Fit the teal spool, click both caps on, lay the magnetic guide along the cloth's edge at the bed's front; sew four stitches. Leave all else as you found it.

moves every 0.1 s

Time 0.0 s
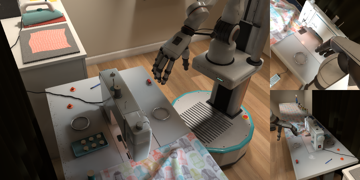C541 R544692501500600500423500437136t521485675i530648677m506649678r482650673l460647646e637592594

hold
Ri499500500m500498500
Ri497500500m500473498r500485502l500497502
Ri494500500m501437479r501441491l502469509
Ri493500499m502422446r502416458l509424494
Rm503443439r503428424l511413455
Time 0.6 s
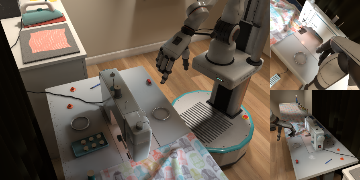C541 R545692501500600500423500437104t521484675i523646677m507574641r484574648l466590651e637592594

Rm502476455r501466433l506444432
R500500500m501495482r501493464l502483451
Rm500498491r501500491l501500480
Ri499501500m500500494r501500497l501501493
R491501507500503500500t500506501i499496500m500500495
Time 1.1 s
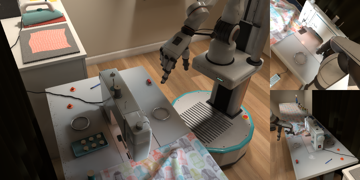C541 R545692501499600500423500437097t521484675i522643678m508562608r486557595l470554589e636592594

R478503516500507500500t500511501i500490500
R465505523500511500500t500513501i500488500
R458507528500514500500t500513500i500489500
R455507531500515500500t500513500i500488500
R453507532500516501500t500513500i500488500
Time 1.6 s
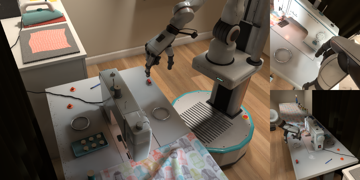C541 R524695515501600499410501456067t522505676i521624678m508562606r486557594l470555585e632591588

R452507532501516501500t500513500i500489500
R454507531501515501500t500512500i500488500
R454507532501515502500t500511500i500488500
R454507532501516502500t500510500i500488500
R453506531501516502500t500510500i500495500
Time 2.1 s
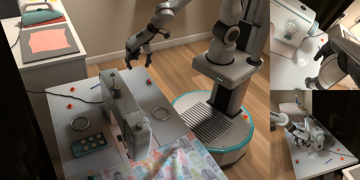C541 R499699531502600499401502484041t522522677i522606678m509562606r486557594l470555585e618591580

R453506532501516502500t500509500i500495500
R455506531501515502500t500501500i500495499
R457506530501515502500t500511498i501483497m500500496r500501497l501501497
R463505525502513502500t500503500i500498500m501500500r500501500l500501500
R471504520502510502500t500509499i500494499m500500499r500500499l500500499
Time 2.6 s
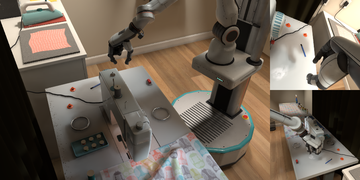C541 R478703545502600499400502508024t522533676i522595677m509562603r486557592l470556583e601595576

R483502512501506502500t500498501i499507501m500500503r500500502l500500501
hold
Ri499505501
R501499500
hold
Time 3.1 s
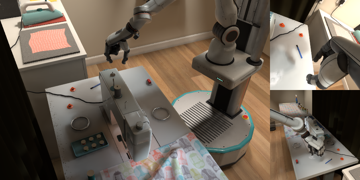C541 R473704548500600500401500513029t522532677i521602678m509562606r486557594l469556584e597596575

hold
hold
R501498501
hold
hold
R499498498500499500500t500501500
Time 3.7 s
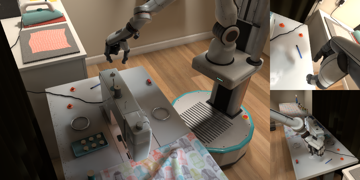C541 R473703548500600500401500513029t522531677i521602678m509562606r486557594l469556584e598596575

R491493489500494500500t500502500i500499500
R482487478500489500500t500508499i501493499m500500498r500500498l501500499
R474482469500485500500t500502500i500498500m500500499r500499500l501500500
R470479463500483500500t500504499i500496499r500500499
R468478461499482500500t501511498i501489498m500500497r500501497l500500497
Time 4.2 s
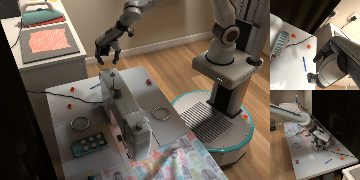C541 R461696534501600501401501488022t522537676i522598677m509562604r486557593l470556584e589599572

R467478461499482500500t500501500i500499500m500500501r500500501l500500501
R468478462498482501500t500504499i500495499m500500498r500500499l500500499
R469479463498482501500t499492502i499506502m500500503r500500502l500500502
R471480466498483501500i499504501r500500501
R473482469498485501500
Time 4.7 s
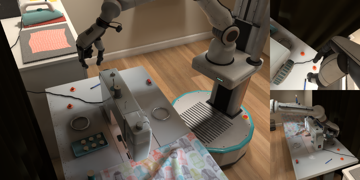C541 R445686516501600501409502460021t521537676i522597678m509561605r486557593l469556584e571612565

R477484473498488501500
R483487479498490501500t500499500
R490492488499494501500
R496496495
hold
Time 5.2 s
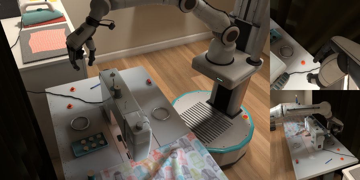C541 R437681506500600501416501446024t521535677i522599678m509561606r486557594l469556584e560625561

hold
R501499501498500500500
hold
R502499501499500501500
R502498501
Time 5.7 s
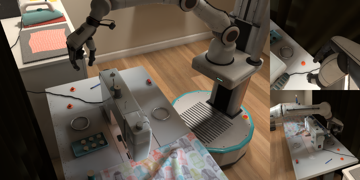C541 R437681506500600499416499446024t521535677i522599678m509561606r486557594l469556584e561624561

hold
hold
R501489500
R501478500
R501471501
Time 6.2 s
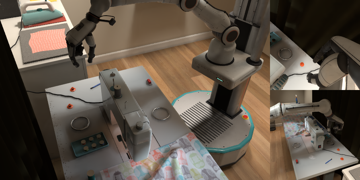C541 R437676506499600499416499446024t521535677i522599678m509561606r486557594l469556584e561624561

R501472501
R501476500
R501483500
R502491500
hold
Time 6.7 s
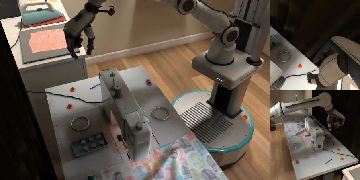C541 R437666506499600499416499446024t521535677i522599678m509561606r486557594l469556584e558627560

hold
hold
B501502500
R501499501 B504507500
B508515500
B513523500
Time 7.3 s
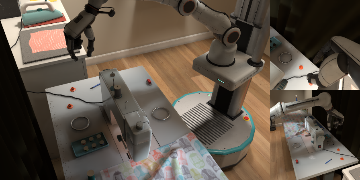C541 R437666503500600499416499446024t521535677i522599678m509561606r486557594l469556584e558628557

B517530499
B521538499
B524544499
B527549499
B529553499
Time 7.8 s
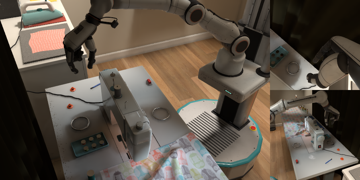C541 R442666476500600499416499446024t521535677i522599678m509561606r486557594l469556584e563628533

B530556499
B532559499
B534561499
B534562499
B533561499
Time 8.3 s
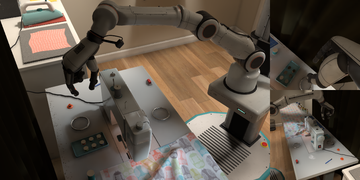C541 R449666441500600499415499447024t521535677i522599678m509561606r486557594l469556584e569628498

B532558499
B530555499
B529553499
B526548500
B523542500
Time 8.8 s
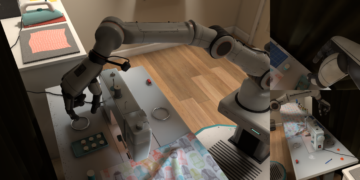C541 R454666412500600499415499447024t521535677i522599678m509561606r486557594l469556584e575627465

B520535499
B516528499
B511521500
B507513500
hold
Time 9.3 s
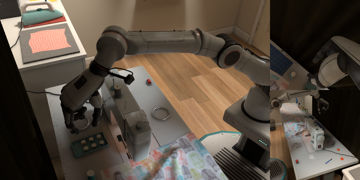C541 R457666396499600499415499447024t521535677i522599678m509561606r486557594l469556584e578627449

hold
hold
hold
hold
R501513499500501500500
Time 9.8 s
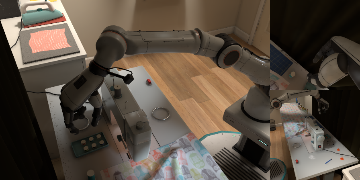C541 R456666397499600499415499447024t521535677i522599678m509561606r486557594l469556584e578628449

R500529497500503500500
R499541495500504500500
R499544494500504501500
R500547494500504501500
R500549494500505500500
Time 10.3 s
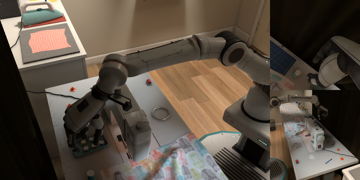C541 R456690394500600499411500454024t521535677i522599678m509561606r486557594l469556584e581625449

R499548494500505500500
R499547494501504501500
R499542494501505501500
R499536493500505501500
R499528496500503501500
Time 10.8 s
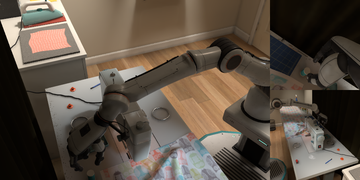C541 R455712390501600500408501461024t521535677i522599678m509561606r486557594l469556584e578629445

R500521499
R501511500
R501503500
hold
hold
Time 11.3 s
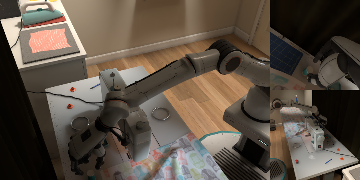C541 R455718390500600500408500462024t521535677i522599678m509561606r486557594l469556584e578630444

R501508502t500503500i500497500
R501517502t500504499
R501521502t501507499i501494499m500500497r500500497l501500498
R500516501t500501500i500499500m500501500r499500500l501500500
R501509501t500503499i500496499m500500499r500500499l501500499
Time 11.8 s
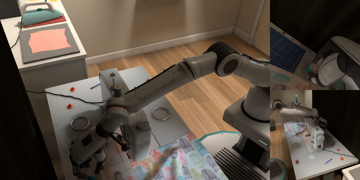C541 R455726391500600500408500462018t522539676i522595678m509562604r486557593l470556584e576633444

R501503500t500498500i499501500m500500502r500500502l500500501
Ri499500500
Rt499500501i499500501
Rt500506501i500493501
Rt500500501i500498500
Rt501505499i501493498m500500498r500500498l501500499
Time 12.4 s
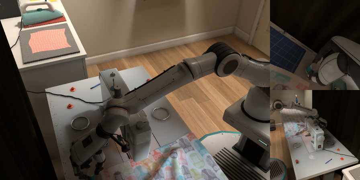C541 R455727391500600500408500462013t521542677i522591679m509561605r486557594l470556584e576633444

Rt500502500i500495500m499500500r500501500l501500500
Rt500505500i500496500r500500501
Rt500501500i500500499r500500501
R501499501t500506498i500497498m500500497r500500497l500500498
Rt501509497i501493497m500499495r500500496l500500496
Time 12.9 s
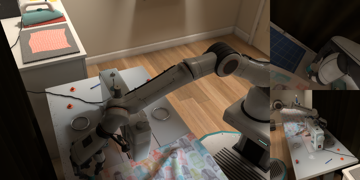C541 R455727391500600500408500462012t521542677i522589678m509562606r486557594l470556584e576633444

Rt501510497i501492498m500500495r500500496l501500496
Ri501491498m500500495r500500496l501501496
Rm500500495r500500496l501501496
Rr500500496
Rm500500496r500501496l500501497
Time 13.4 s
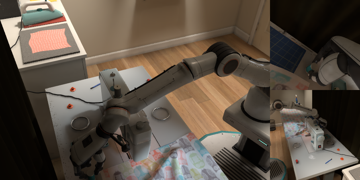C541 R455727391500600500408500462010t522544676i522589678m509562597r486557586l470557578e576633444

Rm500500496r500501496l500501497
R501496500
R501482500m500500496r499501497l500501497
R501465501
R501451501m500501497r499502498l500501498
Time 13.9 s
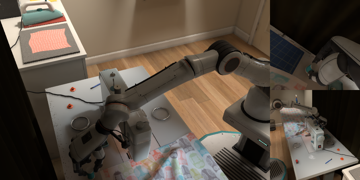C541 R455719391500600500408500462010t522544676i522589678m509562591r486558581l469558573e578630445

R501446501
R501444500m500502498r500502498l500501499
R501443500
R501444501
R501448501
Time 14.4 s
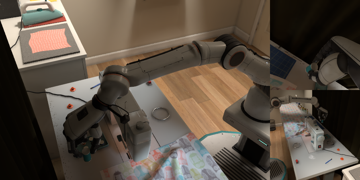C541 R455690391499600500408499462011t522544676i522589678m509564589r486560580l469560572e581626446

R501458501
R502471500
R502485500
hold
hold
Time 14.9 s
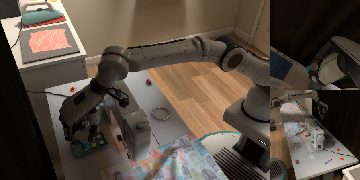C541 R455677391500600500408500462011t522544676i522589678m509564589r486560579l469560572e579628445

R501499501
hold
B498497500
B491489500
B481478500
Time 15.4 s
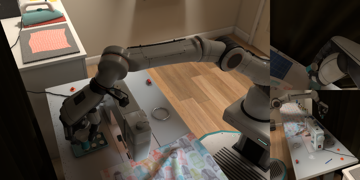C541 R455677393500600501408500462011t522544676i522589678m509564589r486560579l469560572e579628447

R501498503499500500500 B472468500
B466460500
B463456500
B462456500
B466460500
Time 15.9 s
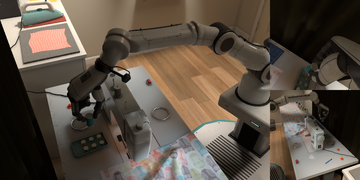C541 R456677421500600500408500462011t522544676i522589678m509564589r486560579l469560572e580628475

B472467500
B480476500
B489488500
B497492500
B501485499
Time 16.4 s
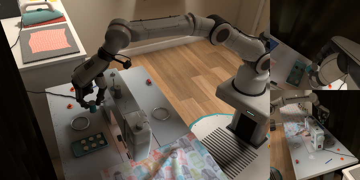C541 R456677435500600499408500462011t522544676i522589678m509564589r486560579l469560572e580628490

B502470500
B503456500
B503447500
B503443499
B503443499
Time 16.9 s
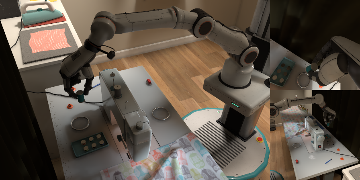C541 R442677451500600500408500462011t522544676i522589678m509564589r486560579l469560572e564628507

Rt500508498i502490497r499501500 B503448500
B503457500
B502469499
B501483499
hold
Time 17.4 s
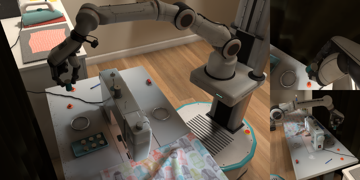C541 R425677469501600499408500462011t521544676i522588677m509564589r485561580l469560572e550628523

hold
hold
hold
hold
hold
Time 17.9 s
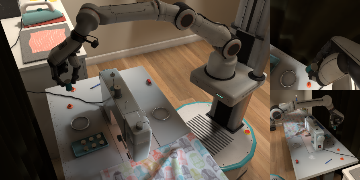C541 R426677469500600500408500462011t521544676i522588677m509564589r485561580l469560572e550628523

R501496501
R502484501
R505472501
R518471499500501500500
R530478496
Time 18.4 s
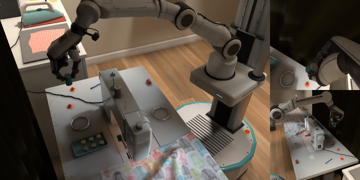C541 R427669469500600500407500462011t521544676i522588677m509564589r485561580l469560572e552626523

R541482494500502500500
R547484493
R549484493501502500500
R548483493501502500500
R547483493501502499500
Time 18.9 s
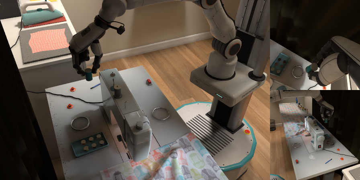C541 R450660465499600499406499466011t521544676i522588677m509564589r485561580l469560572e575604528

R546482494501502499500
R545483493501502499500
R541485494500502498500t502509498i501491498
R531493495
R520502497
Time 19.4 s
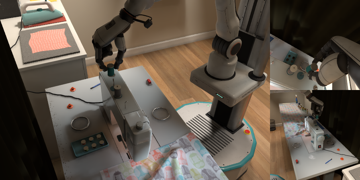C541 R474652461499600499405499470011t522544676i522588678m509564589r485561580l469560572e592596533

R510505499501500499500
hold
hold
hold
hold
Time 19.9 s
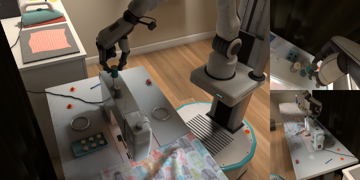C541 R477653461500600500405500470011t522544676i522588678m509564589r485561580l469560572e594596533

R499500502500500499500
R497501503
R496502504500500499500
R496502504
R498503503
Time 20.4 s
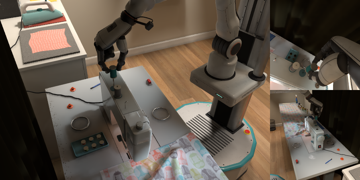C541 R475655462501600500405501470011t522544676i522588678m509564589r485561580l469560572e592596532

R500504501
R501504501
R501504501
R501504501
R501505501
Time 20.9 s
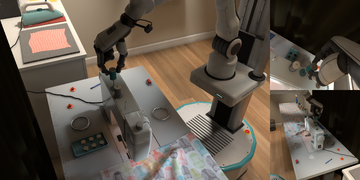C541 R475657462501600500405501469011t522544676i522588678m509564589r485561580l469560572e592596532

R501505501
R501505501
R501504500
R501504500
R501505501
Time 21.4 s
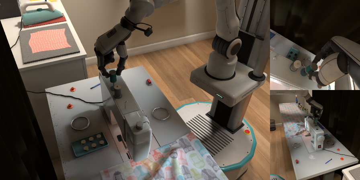C541 R475660462501600500405501470011t522544676i522588678m509564589r485561580l469560572e592596532

R501505501
R500505501
R501504501
R501505501
R501504501
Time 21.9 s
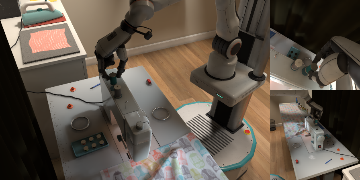C541 R475664462501600500405501470011t522544676i522588678m509564589r485561580l469560572e592596532

R501505501
R501505501
R501504501
R501504501
R500504501
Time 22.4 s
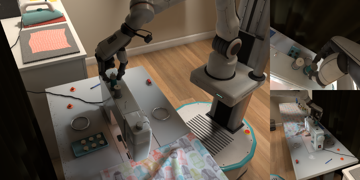C541 R475667462501600500405501470011t522544676i522588678m509564589r485561580l469560572e592596532

R500505501
R501505501
R501505501
R501504501
R501504501
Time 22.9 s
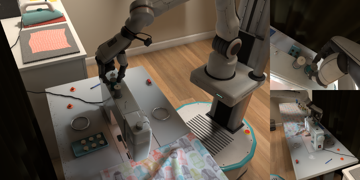C541 R475670462501600500405501470011t522544676i522588678m509564589r485561580l469560572e591596532

R501504501
R501499501
hold
hold
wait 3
Rt501507499i501492498
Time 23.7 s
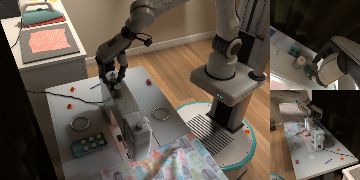C541 R475670462501600500405501470011t522544676i522588678m509564589r485561580l469560572e592596532

Rt500503499i500497499
Rt500499500i500501500
hold
R500499501t500499500i500502500
Rt500498500i500502500
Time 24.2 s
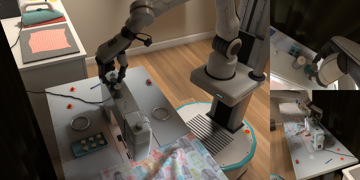C541 R475670462501600500405501470014t522542676i522590678m509564589r485561580l469560572e592596532

Rt500497500i500503500
hold
Ri499502500m500498507r500499502l501498505
Ri499502500m500499508r501497509l500498504
R501498501t500498500i499503500m500499507r501498506l500497508
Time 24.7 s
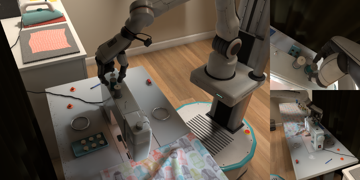C541 R475670462501600500405501470018t521539676i522594678m509562594r486559583l469558575e591596532

R499487503t500496500i500504500m500497506r501499504l500499504
R496473507m500497506r500498505
R485473517m500498505l501500502
R473485528500499499500m500500503
R466498535499498499500m500501502r500500503l501500502
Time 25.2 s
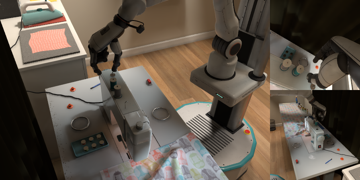C541 R466661471502600500405502468022t521535676i522598678m509559602r486556591l469556581e589597533

R463505538m500501502l500500502
R464509538500499501500r500501502l500500502
R465512537500499501500m499501502
R466515536500499501500m499501502l501499502
R467520536500499501500m500502502
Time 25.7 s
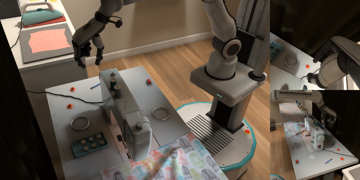C541 R448666488502600500406502466023t521535676i522598678m509560604r486557594l469556583e576602536

R469525533500499501500
R471529531m500501501
R473532528500499501500
R474535527
R475538526
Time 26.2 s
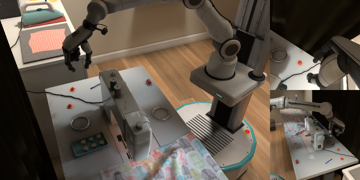C541 R431685506502600500407502464024t521535676i522598678m509562605r486557594l470556584e562611539

R476538524499499502500
R477539524
R477538525
R477539524500500501500
R477539523500499501500
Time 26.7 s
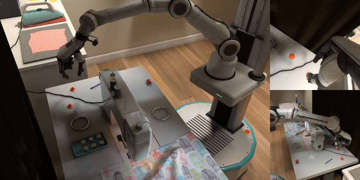C541 R417707520502600500407502462024t521535676i522598678m509562605r486557594l470556584e549624543

R481540519
R486541515
R492535508
R498526502
R501514499500500502500
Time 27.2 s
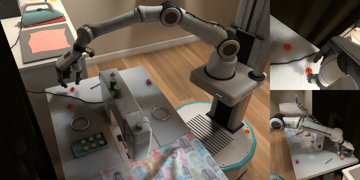C541 R412726526501600500408501462024t521535676i522598678m509562605r486557594l470556584e540636546

R501504499
hold
hold
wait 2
R502498499
hold
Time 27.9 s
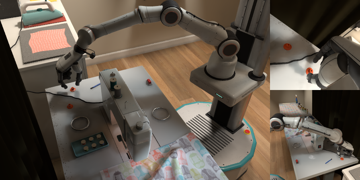C541 R412726526500600500408500462024t521535676i522598678m509562605r486557594l470556584e541635546

R502498499
hold
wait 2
R501499501t500504500i500496500
R501501502
R502502504t500504500i500496500
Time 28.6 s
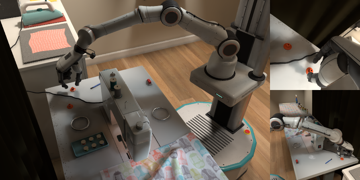C541 R412726526500600500408500462019t522539676i522595678m509562605r486557594l470556584e541635546

R502503504m500500499
R502502504i499498500m500501500
R502503502t500502500i500497500m500500499
R501504501t500499500i499500500m500500501
R501504500t499500500i499500500
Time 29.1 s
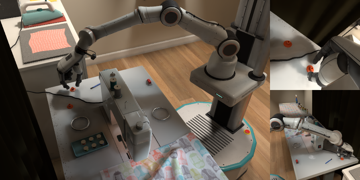C541 R412729527500600500408500462016t522540676i522593678m509562605r486557594l470556584e540636547

R501504500
R501504500
R501505500i500499500
R501505500
R501505500
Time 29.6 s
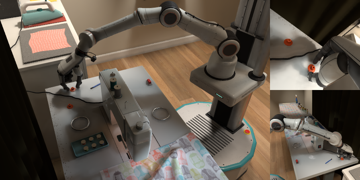C541 R412732527500600500408500462017t521540676i521593678m509562606r486557594l470556584e540637547

R501504500t501500500
R502499500
R502498500i500501500m499500500
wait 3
Ri501500500
hold
Rm499500500
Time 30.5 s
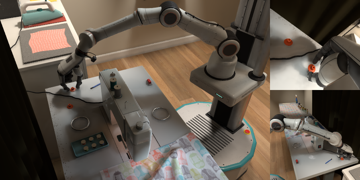C541 R412732527500600500408500462016t522540676i523593678m508562606r486557594l470556584e540637547

R501498500t500502500i500498500
Rt500504500i500496500
hold
Rt499504500i500496500
Rt500504500i501495500
Ri501495500
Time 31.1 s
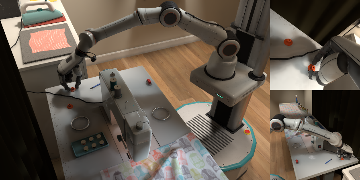C541 R412732527500600500408500462007t521546676i524587678m507562606r486557594l470556584e540637547

Rt500504500i501495500m499500500
R502498500t500504500i500495500
Ri500495500
Rt500504500i500495500
Rt500501500i500499499m501500500
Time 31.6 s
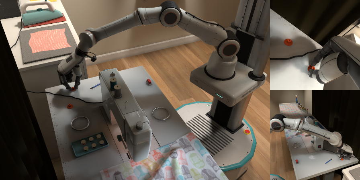C541 R412732527500600500408500462001t521549677i524581679m507562606r486557594l470556584e540637547

Rt500504499i500496498m501500498r499500498l500500499
Rt500507497i500494497m501500495r500500496l501500496
Rr500500496
Rt501507498i500493498m501500495r500500496l501501496
Rm501500496r500500496l501501496
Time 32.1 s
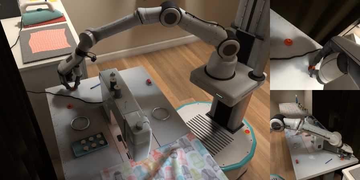C541 R412732527500600500408500462000t521550676i524580678m508562601r486557590l470556580e540637547

Rm501500496r500500496
R501496500m501500496r500501496l500501497
R501483500t501507498i501493498m500500496r500501496l500501497
R501467499i501492498m500500496r499501496l500501497
R503454498t501508498m500500496r499501496l500501497
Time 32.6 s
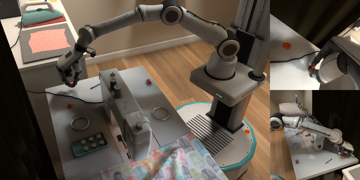C541 R412725527500600500408500462000t521550676i523580678m509562594r486557583l470558575e541634547

R506450495t501509498i501491497m500500496
R512450489m500501496r500502498l500501498
R517452483i501491497
R521455479501501499500t501510497m500501498r500502499l500501499
R523457477
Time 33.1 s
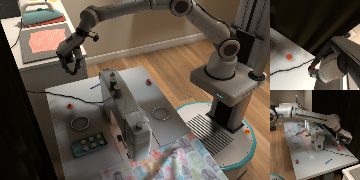C541 R419697520500600500407500463000t521551676i523580678m509564589r486560580l469559572e550622544

R524457476r499502499
R525457476500501499500
R525459477
R524459476
R524459476500500499500
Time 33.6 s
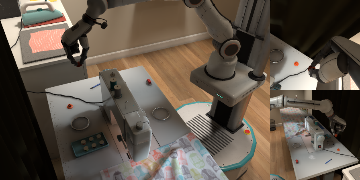C541 R431677508500600500407500464000t521551676i523580678m509564589r485561579l469560572e563610540

R525459475500501499500
R527462473
R530466470500501499500t500509498
R532473468
R535479466500501499500
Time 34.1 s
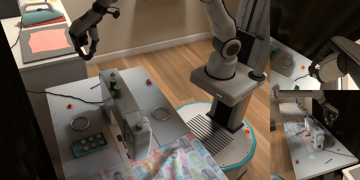C541 R447658491500600499406500466000t521551676i523580678m509564589r485561579l469560572e575603537

R536485464
R537490463500501500500
R537496463
R536500464500501499500
R535501465500502499500
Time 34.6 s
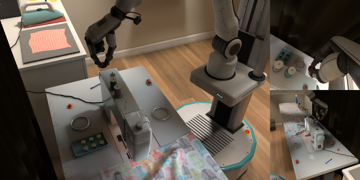C541 R466655471500600499405499469000t521551677i523580678m509564589r485561580l469560572e588597534

R532502468
R523506477
R514510487500500499500
R506507496
Rt500508497i501492497
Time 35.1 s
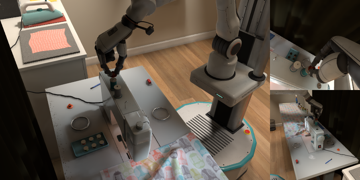C541 R475658462500600500405500470000t521551677i523580678m509564589r485561580l469560572e593596533

R501499501t500507498i501493498
Rt500503499i501496499m500500501r500500501l501499501
Rm500499503r500499502l501499502
R501501500499500500500m500499504r500499503l501498503
R501503500498500499500m500499504r500499503l501499503
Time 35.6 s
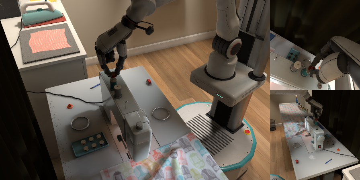C541 R475659461501600499405500470000t520550676i524580678m509563592r486560582l469558575e593596533

R501504499498500499500
R500504500
R501505500499500500500
R501505501
R501505501
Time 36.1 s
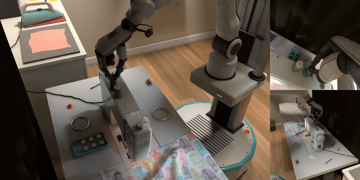C541 R475662461501600497405501470000t520550676i524580678m509562594r486560584l469558576e592596533

R501504501
R501504501
R501505501
R501506501
R501507501t501505498i500495498
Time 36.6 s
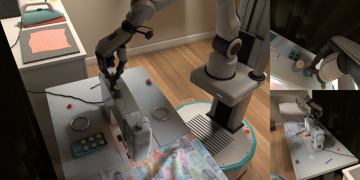C541 R475664461501600497405500470000t520551676i524580678m509562594r486560584l469558576e593596533

R501509501t501506498i501494498m500501499r500500499l501500499
R501511501t501507498i501492498m500501498r500501498l500501498
R501513501t501509498i501492498m500501497r500501497
R500500501500500500500t502510498i501491497m500501497r500501497l500501498
R501500501501500499500i501491497
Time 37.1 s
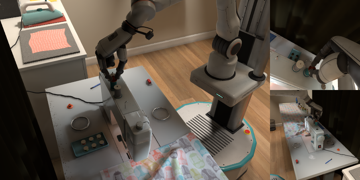C541 R475663461500600496405499470000t520550676i523579678m509564591r486560581l469559573e593596533

Rm500500498r500501498
Rl500500499
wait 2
R501498501500500499500
R501496501
Rt501507498i501492497
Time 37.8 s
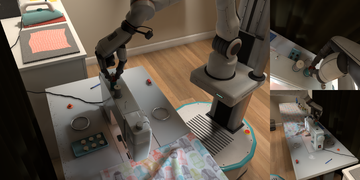C541 R475663461501600497405500470000t520551677i523580678m510564589r486561579l468559572e592596533

Rt501506498
Rt501508498i501491497
Ri501490497
Rt501509497
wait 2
R501498501
R501500501t501507498i501492497
Rt500502499i500497499
Rt500499500i500501500
Rt500499500i500502500
Rt500498500i500502500
Rt500497500i499503500
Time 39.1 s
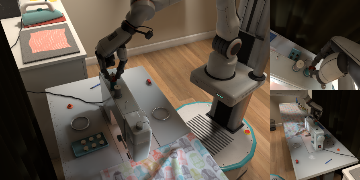C541 R475663460501600497405500470003t520549676i523582678m510564589r486561579l468559572e593596533

Rt501494500i499508500m500499502r500499502l500499502
Rt501496500m500500503r500500505
Rm499498510r500498505l501497507
Rm499499506r500497509l501499504
R500496502t500497501i499502500m499499510l502498508
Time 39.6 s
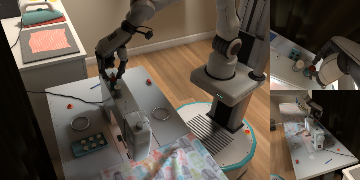C541 R475663461501600497405500470011t521544676i522590678m509562597r486559586l469556578e592596533

R497483503t500492501i499507500m500500507r499501505
R492472506500501500500t500492500m500500507r500500503l501499506
R478483513500502500500r500500503
R465504519501503500500m500500502r500499502
R459519522501503500500r500499502
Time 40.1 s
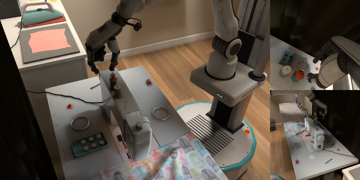C541 R464659467501600498404501473022t521536676i521597678m509561605r486558593l470555585e586598531

R459523523500504501500
R459524523500504501500
R460524522500504501500
R460525522501504501500
R460525522501503502500
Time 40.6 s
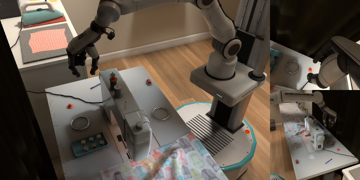C541 R444671477502600499402502479022t521536676i521597678m509561605r486557594l470555585e570607529

R461526521500503502500
R462528520500504502500
R466533519
R470538517501503501500
R475542514
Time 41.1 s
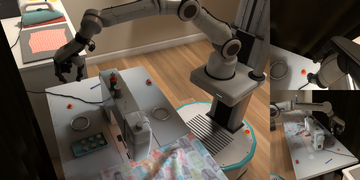C541 R423690488502600500401502484022t521536676i521597678m509561605r486557594l470555585e554621529

R479546510500502502500
R483548509500502502500
R487548508
R490547505500501502500
R494545504
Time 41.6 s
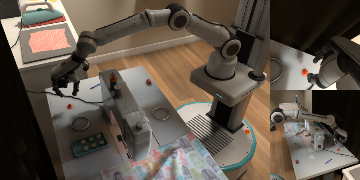C541 R415716492501600500401501486022t521536676i521597678m509561605r486557594l470555585e546632529

R497537502
R499525501
R501512500
hold
R501498500
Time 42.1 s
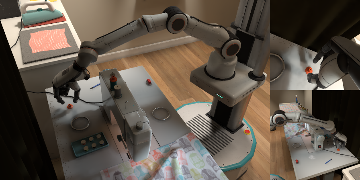C541 R414726493500600500401500487022t521536676i521597678m509561605r486557594l470555585e544635528

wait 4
R501499501
hold
hold
R501499500
hold
R501500500t501500500i500498499
R501502501t501504500i501494499m500500499r500500499l500500499
R501504502t501502500i500497500m500501500r500501500l501500500
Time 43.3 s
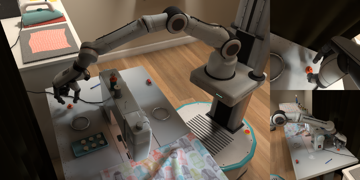C541 R414727493500600500401500487019t521537676i522594678m509561605r486557594l470555584e543635528

R500505502t500501500i500499500
R500505501500501500500m500500501r500500501
R501504501t500501500i500499500
R501504500500500500500t500505499i500495499m500500498r500500498l500500498
R501505500t501509498i501491498m500499495r500500496l500500496
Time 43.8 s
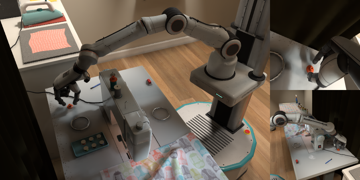C541 R414730493500600500401500487015t522540676i522591677m509562604r486557593l470555584e543637528

R501505500t500499500i500501500m499500500r499500500l499500500
R501505501t500500501i499500500m500500501r500500501l500500501
R501504501t499495502i499505502m500501503r500500503l500500502
R501505500t500499500i499500500r500500501
R501504500t500499500i500502500
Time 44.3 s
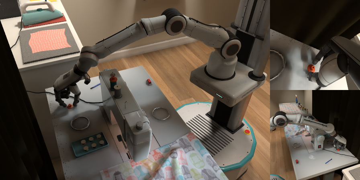C541 R414732494500600500401500487015t521539676i522590677m509562605r486557594l469555584e542638528

R501499500
Ri499504501
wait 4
R501498500
Rt500503500i500498500
R501498500t500505500i500495500
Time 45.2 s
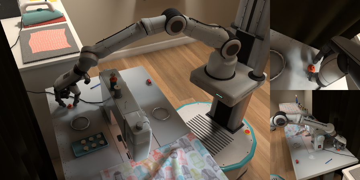C541 R414732494500600500401500487015t521541676i521593678m509562605r486557594l469555584e542638528

hold
Rt500504500i501495500
Rt500504500i501494500
hold
Rt499504500i500495500
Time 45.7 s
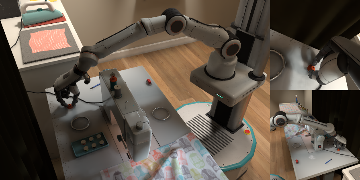C541 R414732494500600500401500487005t522547676i522585678m509562605r486557594l469555584e542638528

Rt499504500i500495500
Rt500504500i501495500
Rt500501500i500497500
Rt501503499i501496498r500500499
Rt501507498i501493497m500500496r500501496l501501497
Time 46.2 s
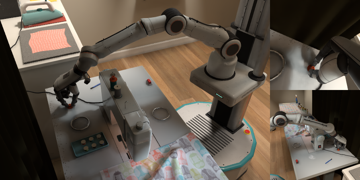C541 R414732494500600500401500487001t521549677i523581679m509562605r486557594l469555584e542638528

Rt501510497i501490497r500500496l501501496
Ri501491497m500500495r500500496
Rt501510497m500500495r500500496l501501496
Ri502490497r500500496
Rm500500496r500501496l501501497
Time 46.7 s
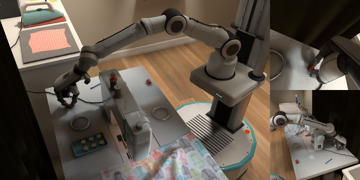C541 R414732494500600500401500487000t522550676i523580678m509563598r486557587l470557578e542638528

R501496500m500500496r500501496l500501497
R501483500
R502468500m500500496r500501496l500501497
R504455499500499500500m500500496r500501496l500501497
R507450497
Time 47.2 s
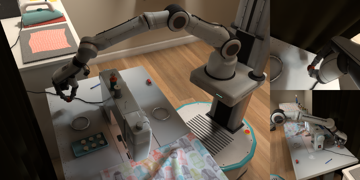C541 R415718493500600500401500487000t522550676i523580678m509563592r486559581l469559573e545633529

R512449493500497500500m500501497r499502498l500501498
R518451489500496500500
R524455486500495499500
R527456483500494499500
R527456482500494499500
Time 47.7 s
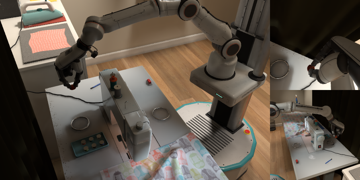C541 R424695487499600500402499480000t522550676i523580678m509564590r486560580l469560572e555620529

R527456483500494499500
R527457484500494499500
R528457483500494499500
R528458483500493499500
R529460481500493499500
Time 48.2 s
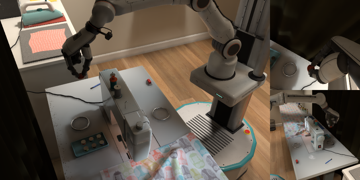C541 R438672478499600500405499469000t522550676i523580678m509564590r486560580l469560572e566610529

R533464479500493499500
R537469477500492499500
R540476475500491499500
R542483474500490498500
R543491473500490499500
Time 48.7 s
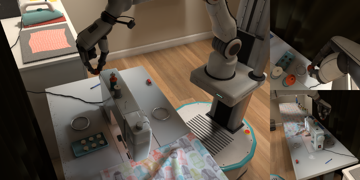C541 R460656464499600500412499453000t522550676i523580678m509564590r486560580l469560572e579602530

R544495472500490499500
R543497473500490499500
R539499475500491499500
R528505482500493499500
R517509490499496499500
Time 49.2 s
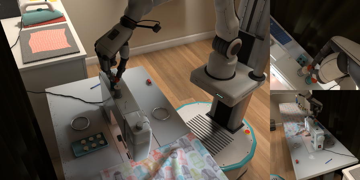C541 R478656452499600501420499440000t522550676i523580678m509564590r486560580l469560572e590597531

R508507496499498498500
hold
hold
hold
hold
hold
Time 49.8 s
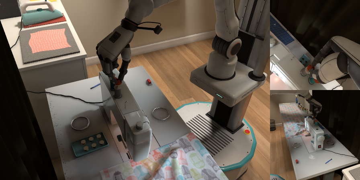C541 R480658450500600500421500439000t522550676i523580678m509564590r486560580l469560572e590597531

hold
R500500502
hold
hold
hold
R501500500500500502500
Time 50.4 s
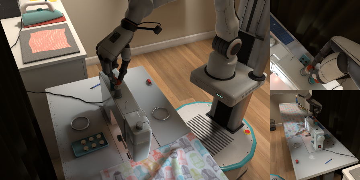C541 R480659450500600500421500439000t522550676i523580678m509564590r486560580l469560572e590597531

R501502500499500503500
R501504500498500504500
R500505501498500503500
R501504501
R501505501
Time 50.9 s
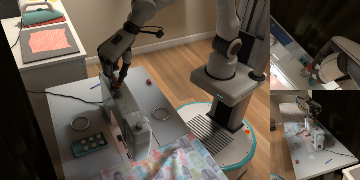C541 R480661450496600498421495439000t522550676i523580678m509564590r486560580l469560572e592596532

R501505501
R501505501
R500505501
R500505501
R501506501
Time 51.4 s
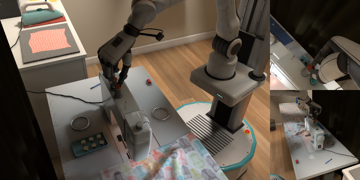C541 R480663450495600498421495439000t522550676i523580678m509564590r486560580l469560572e592596532

R501508501
R501510501500500500500
R501512501
R500514501
R500500500500500500500
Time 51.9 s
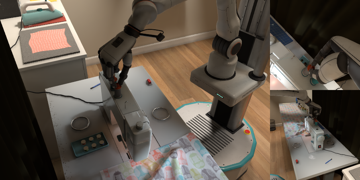C541 R480664450494600497421494439000t521551676i523580678m509564590r486560580l469560572e593596533

hold
hold
hold
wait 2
R501498501501500499500
R501496501
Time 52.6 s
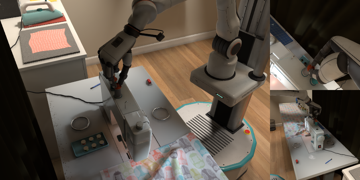C541 R480663450495600498421495439000t521550676i523580678m509564590r486560580l469560572e593596532

R500496501500500500500
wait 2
R501498501
R501499501t501507498i501493497
Rt500502499i500498499
R501499501t500499500i500501500
Rt500499500i500501500
Rt500498500i500502500
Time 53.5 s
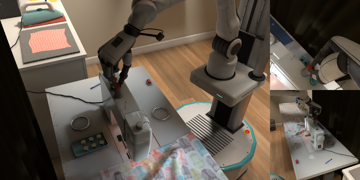C541 R480663450495600498421495439003t521549676i523582678m509564590r486560580l469560572e593596533

Rt500497500i500502500
Rt500494500i499507500m500499502r500499502l500499502
R500500501t500496500m500501505r501496504
Rt500498500m500500507r500498508l500498506
Ri499502500m500496508l501497508
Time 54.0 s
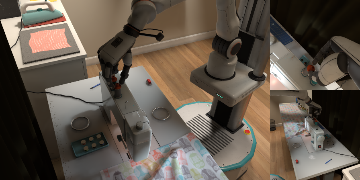C541 R479663450495600498421495439012t521544676i522589678m510564595r486557586l468558576e593596532

R501496501t500498501i499502500m499498509r500500505l501499505
R502481503t500492501i499507500r500500503l500501504
R503465507499501499500t500492500i499508499m499502505r500500503l501500502
R508459520497502498500m500500503r500500503
R513466533496502497500i500503500m500500502r500500503l501499501
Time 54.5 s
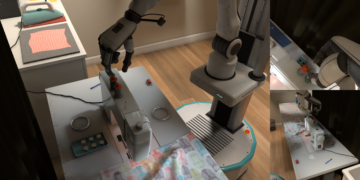C541 R482650455497600495420494441023t521536676i521597678m509562605r486557591l469557582e595595535

R516483542494503496500r500500503l500499502
R518502547494503495500l500499502
R517521546494503495500
R516531541495503495500
R515537540495503495500l501500500
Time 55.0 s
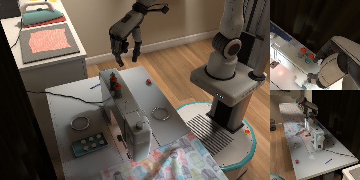C541 R490655476503599485416494446023t521535676i522598678m509562605r486557594l469556584e610591546

R515537539495503495500
R515536539495503496500
R515535539496503496500
R515535539496503495500
R514536539496503495500
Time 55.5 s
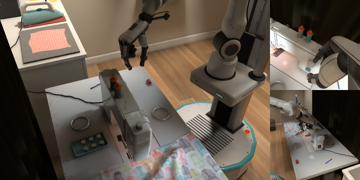C541 R498674497509596474413495451023t521535676i522598678m509562605r486557594l470556584e619591549

R514536539495503496500
R515536539495503496500
R515536539496503496500
R514536539496502496500
R515537539495502495500
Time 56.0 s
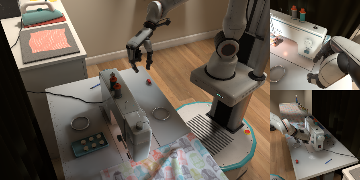C541 R507696520514592463410496457023t521535676i522598678m509562605r486557594l470556584e617591549

R515537539496503495500
R514536538496503496500
R514536537496503496500
R512539533496502496500
R509540526497501496500
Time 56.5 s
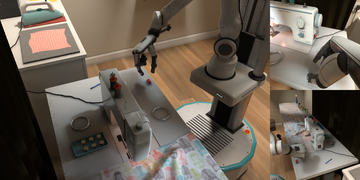C541 R515716539517587453407498462023t521535676i522598678m509562605r486557594l470556584e604592555

R506535514
R503527505
R501514501
R500504500501501500500
hold
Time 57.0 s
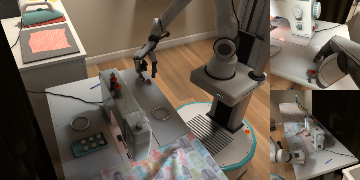C541 R516726541519586452407500463023t521535676i522598678m509562605r486557594l470556584e594595560

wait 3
R500500499
hold
R500500499
hold
hold
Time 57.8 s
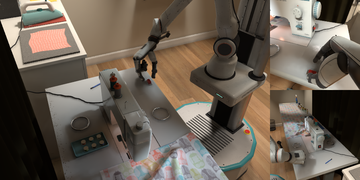C541 R516726541518586453407500463023t521535676i522598678m509562605r486557594l470556584e594594560

R502506501
R504512503501500500500t500502500i499497500
R504514502t500504500i499495500
R502512501i500494500
R501507500t501500500i500498499
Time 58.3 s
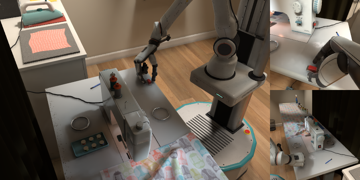C541 R517731542519587454407500463018t521539676i521594678m509562605r486557594l470556584e591596562

Rt501503500i501495499m500500499r500500499
Rt500501500i500499500m500500501r499500500
Ri500499500m500500501r500500499
Rt500505499i500495499m500500498r500500498l500500498
Rt500504500i500496500m500500501r500500501l500500501
Rm500500501r500500501l500500501
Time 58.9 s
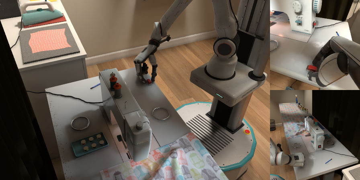C541 R517732542519587454407500463011t522543676i522589677m509562604r486557592l470556583e590596562

Rt500502501i500498501m500500502
Rt500503500i500496500
Rt499504500i500495500
Rt499505500i500495500
Ri501495500
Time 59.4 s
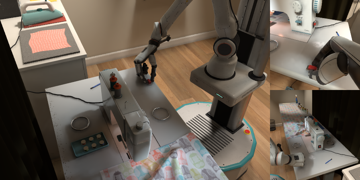C541 R517732542519587454407500463004t521548677i522584678m509562606r486557594l469556585e590596562

Rt500504500i500495500
Rt501500500i500499500
Rt501504499i501496499m500500499r500500499l501500499
Rt501508497i501493497m500500496r500500496l501500496
Rt501511497i502490497m500499495
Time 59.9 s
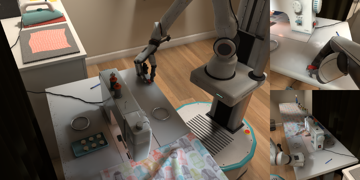C541 R517732542519587454407500463001t521550677i523581678m509562605r486557593l470556583e590596562

Ri501491497m500500495r500500496l501501496
Ri502490497m500500495r500500496l501501496
Ri501490497m500500495r500500496
Rm500500496r500501496l500501497
Rm500500496r500501496l500501497
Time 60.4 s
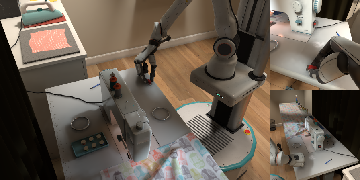C541 R517732542519587454407500463000t521550676i523581678m509562597r486557587l470557578e590596562

R501497500500500501500m500500496r500501496l500501497
R501483499502500504500
R502467497503501505500m500500496r499501497l500501497
R502454493502503500500
R502451489500505494500m500501497r499502498l500501498
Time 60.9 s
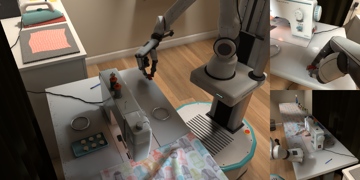C541 R517719541514589456406498465000t521550676i523580678m509562591r486558581l469559573e604592555

R500453479499505488500
R500458469499505483500m500502498r500502499
R500462463501506481500
R501464460502507482500
R502464458504508484500
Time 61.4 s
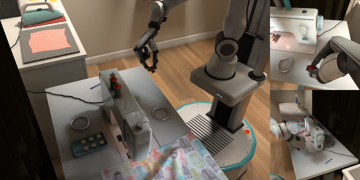C541 R519697524533582454406525477001t521550676i523580678m509564589r486560580l469559572e619591549

R502466458506509486500
R502467456507511488500
R503471455507513490500
R504477455508514491500
R504483456508515492500
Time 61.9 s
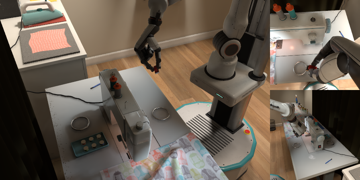C541 R521681500540581457411546503001t521550676i523580678m509564589r486560580l469559572e624591551

R503491458508515494500
R504496459508516496500
R504502460508516498500
R504507461507516499500
R505513461507516500500
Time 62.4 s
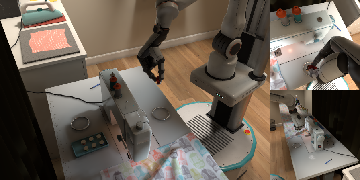C541 R522680478533585459420548536001t521550676i523580678m509564589r486560580l469559572e617591549

R505516463507516502500
R505519465507516504500
R505521465507516506500
R505523467506515508500
R506524468505515509500
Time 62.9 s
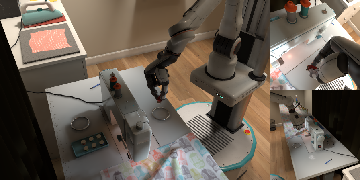C541 R524691458513593465431534564001t521550676i523580678m509564589r486560580l469559572e608592538

R507525470504514511500
R506524470503513513500
R506523471501512514500
R506524473500511514500
R506526475499511515500
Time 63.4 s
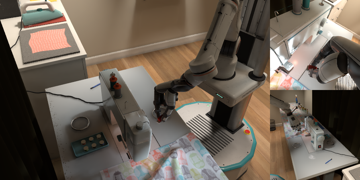C541 R526705442483594470444515581001t521550676i523580678m509564589r486560580l469559572e603597520

R505528478499510516500
R505533484499509515500
R504536490499507514500
R502532496501504509500
R501525499502502504500
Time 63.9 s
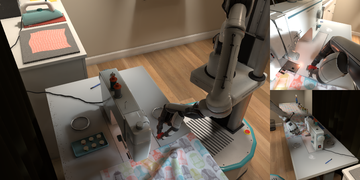C541 R526723434456586476454501589001t521550676i523580678m509564589r486560580l469559572e602607501

R500513500
hold
hold
R501498502500500499500
hold
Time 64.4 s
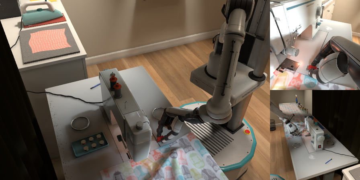C541 R527726434455586477455500589001t521550676i523580678m509564589r486560580l469559572e601609498

R495501498500501500500
R486505492501503499500
R482508489501504499500
R484508490
R490508494500501500500
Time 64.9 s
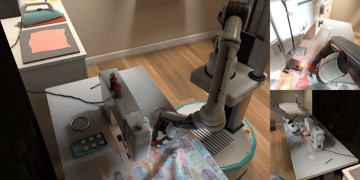C541 R520730430455587480459499591001t521550676i523580678m509564589r486560580l469559572e597615492

R495508499
R499506501
R500502501
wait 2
R500499501
hold
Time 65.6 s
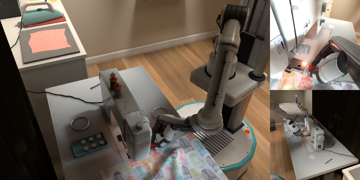C541 R519732429455587480459500591001t521550676i523580678m509564589r486560580l469559572e596616491

hold
hold
R500499501
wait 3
Rr500501499
Rt501504499i501496499
Rt500499500i500501500r500499500
Rr500499500
Rt500498500i500502500l499500500
Rt500498500i499502500
Rt500497500i499503500
Rt500495500i499506500m500500503r500500505l500500502
Rt500497500m500498510r500499505l502497507
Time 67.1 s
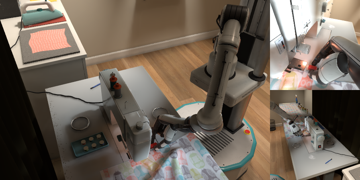C541 R519732429455587480459499591007t521546677i522584678m509564589r486560580l468559572e596616491

Rt500499500m500499506r500498511l502498505
Rt501502500i500501500m499498509l502498508
R505491504501500500500t500496500i499505500m499501505r500499506l501499506
R514479507502499501500t500490500i499510500m499502505r500500503l501499506
R515476508506496502500t500484500i499515500m500500503r500500502l500500502
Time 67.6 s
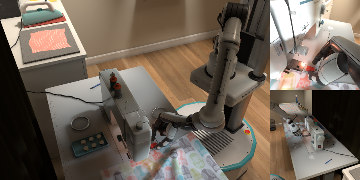C541 R521728430455587481458498591016t521541677i522593679m509563601r486557592l470556583e598614493

R510483507511492504500t500483500i500517500m500500503l500500501
R504491505514490505500r500500501
R502494504514489505500m500499502
R502495504515489505500
R502495504515489505500m500499501
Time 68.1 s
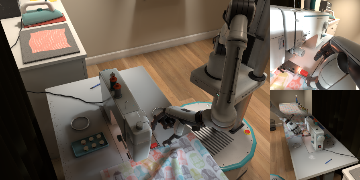C541 R524722434451587493443474578041t521524677i522610679m509562605r486557593l470556584e602613493

R502495504514489505500
R502495505514489505500
R502494505515489506500
R502494504515489506500
R503495504514490505500
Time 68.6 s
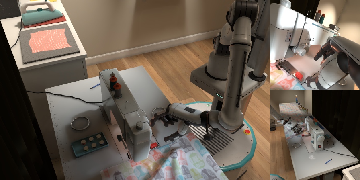C541 R525719436443582506432450554041t521524677i522610679m509562605r486557593l470556584e604613492

R502495505514490505500
R502495505514489505500
R502494505514489505500
R503494505514489506500
R503494505514489505500
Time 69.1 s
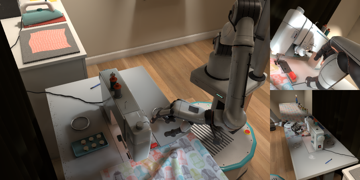C541 R526716439434574514430433523041t521524677i522610679m509562605r486557593l470556584e607612493

R500495505513490505500
R496495503512490505500
R489496500510492504500
R482497496505496502500
R484499496502499501500
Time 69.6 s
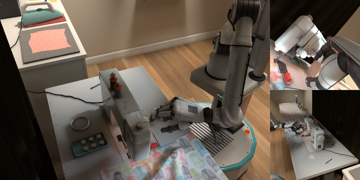C541 R522713439427566518433426498041t521524677i522610679m509562605r486557593l470556584e605611494

R493499498
hold
hold
hold
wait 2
R500499502
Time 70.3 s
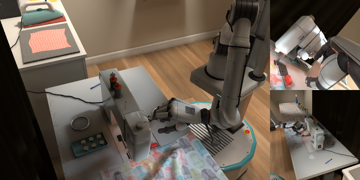C541 R519713438427566518433426497041t521524677i522610679m509562605r486557593l470556584e604612493

hold
hold
hold
R499499500
R498499498
R497499497
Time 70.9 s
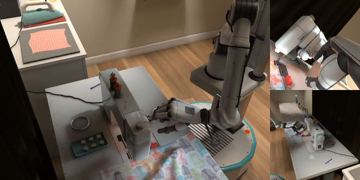C541 R519713438427566518433426497041t521524677i522610679m509562605r486557593l470556584e604612493

R497499497
R497499497
R497499497500499500500
R496500498
R495500500
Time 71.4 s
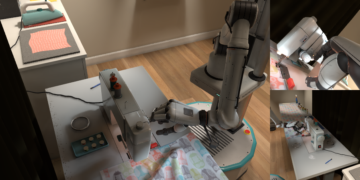C541 R517713435427566518433426497041t521524677i522610679m509562605r486557593l470556584e603613492

R494499501
R494498501
R494499501
R494499501
R494499500i500501500
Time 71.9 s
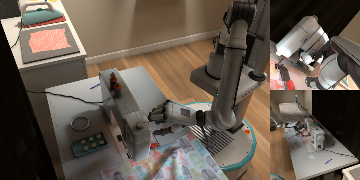C541 R514713435427566518433426497040t521524677i521608678m509562605r486557593l470556584e602614492

R500499501i500503500
Ri500505500
Ri500505500
hold
Ri500505500
hold
Ri500506500
R504499502
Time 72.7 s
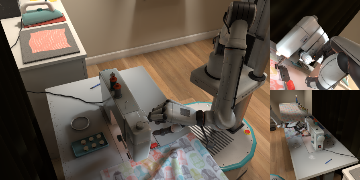C541 R514713435426565517433426497040t521524677i521609677m509562605r486557593l470556584e602614492

R509499504
R508499504i500504501
R503499503i500499501
Ri500496500
hold
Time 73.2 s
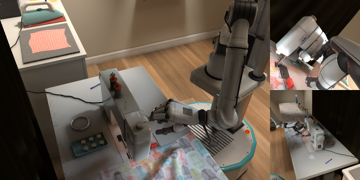C541 R516713436426566517433426497042t521524677i521611678m509562605r486557593l470556584e603613492

hold
R496499499
R491499497
R491499497
hold
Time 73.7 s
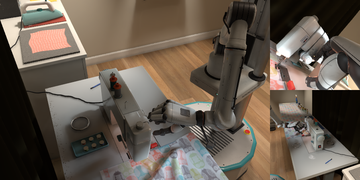C541 R514713435427565518433426497040t521524677i521607678m509562605r486557593l470556584e602614492

R504499502
R509499504500500500500
R505498503i500502501
R495499499i500501500
R491499498
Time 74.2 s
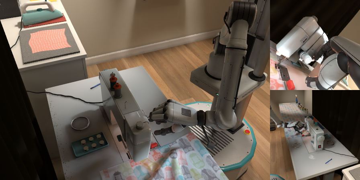C541 R514713435427565518433426497041t521524677i521609678m509562605r486557593l470556584e602614492

Ri500499500
R503499502
R509499504i500503501
R505499503i500502500
R495499500
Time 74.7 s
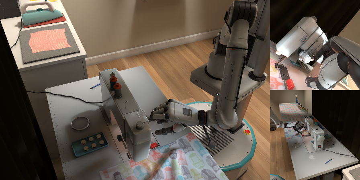C541 R515713436426565518433426497041t521524677i521610678m509562605r486557593l470556584e603613492

R491500498
hold
R503499502
R509499504
R505498502
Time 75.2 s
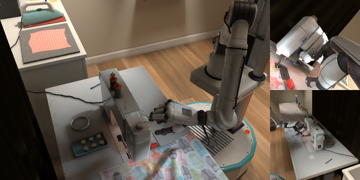C541 R516713436426565518433426497041t521524677i521610678m509562605r486557593l470556584e603613492

R495499499
R491500498
R496499500
R503498502
R509499504
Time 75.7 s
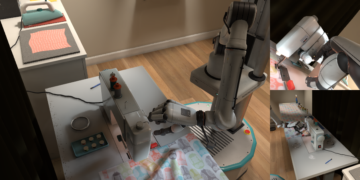C541 R515713436427565518433426497041t521524677i521609678m509562605r486557593l470556584e602614492

R510499504
hold
hold
hold
R494499499
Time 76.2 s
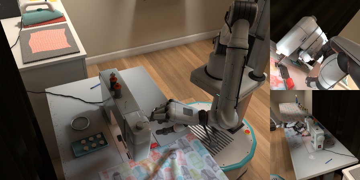C541 R516713436426565518433426497041t521524677i521610678m509562605r486557593l470556584e603613492

R488499498499500500500
R491499499
hold
R505499502
R509499504
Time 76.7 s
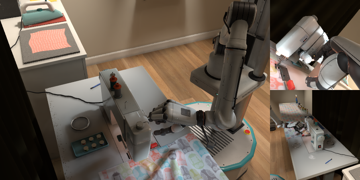C541 R515713436426566517433426498041t521524677i521609678m509562605r486557593l470556584e602614492

R503498502
R493499499
R492500498
R498499500
R505499502
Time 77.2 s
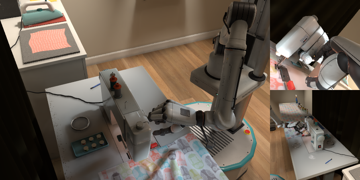C541 R514713435426565518433426498040t521524677i521608678m509562605r486557593l470556584e602614492

R509499504
R502498502
R492499499
R492500498
R498499500
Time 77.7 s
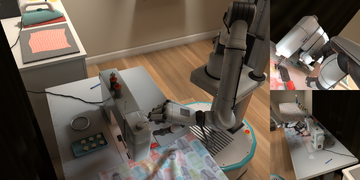C541 R514713435426565518433426498040t521524677i521608678m509562605r486557593l470556584e602614492

R505499502
R510499505
R508498504
R503499503
hold
hold
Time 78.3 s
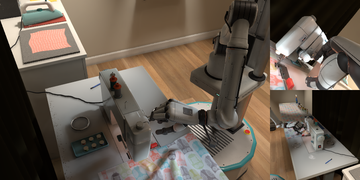C541 R516713436426565517433426498041t521524677i521610678m509562605r486557593l470556584e603613492

hold
R514497507
R528495513t500497500i500502500
R538489516t500492500i500507500
R541483518t500487500i500512500
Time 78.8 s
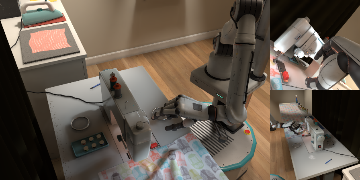C541 R529710441426565517433425497048t521519677i521614678m509562605r486557593l470556584e608609495

R540478518
R534478516
R527481513
R520486510
R511493506
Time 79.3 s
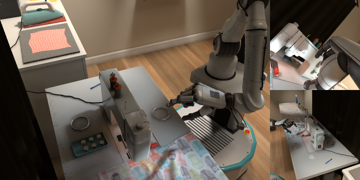C541 R543701447426565516434425497060t521511677i521622678m509562605r486557593l470556584e617602507

hold
hold
hold
hold
hold
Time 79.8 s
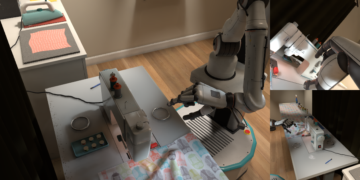C541 R544701448426565517433426498060t521511677i521622678m509562605r486557593l470556584e617601507

hold
hold
hold
hold
hold
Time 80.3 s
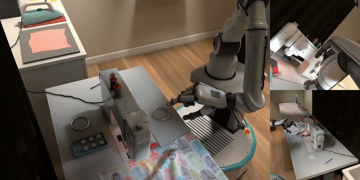C541 R544701448426565517433426498060t521511677i521622678m509562605r486557593l470556584e617601507

done
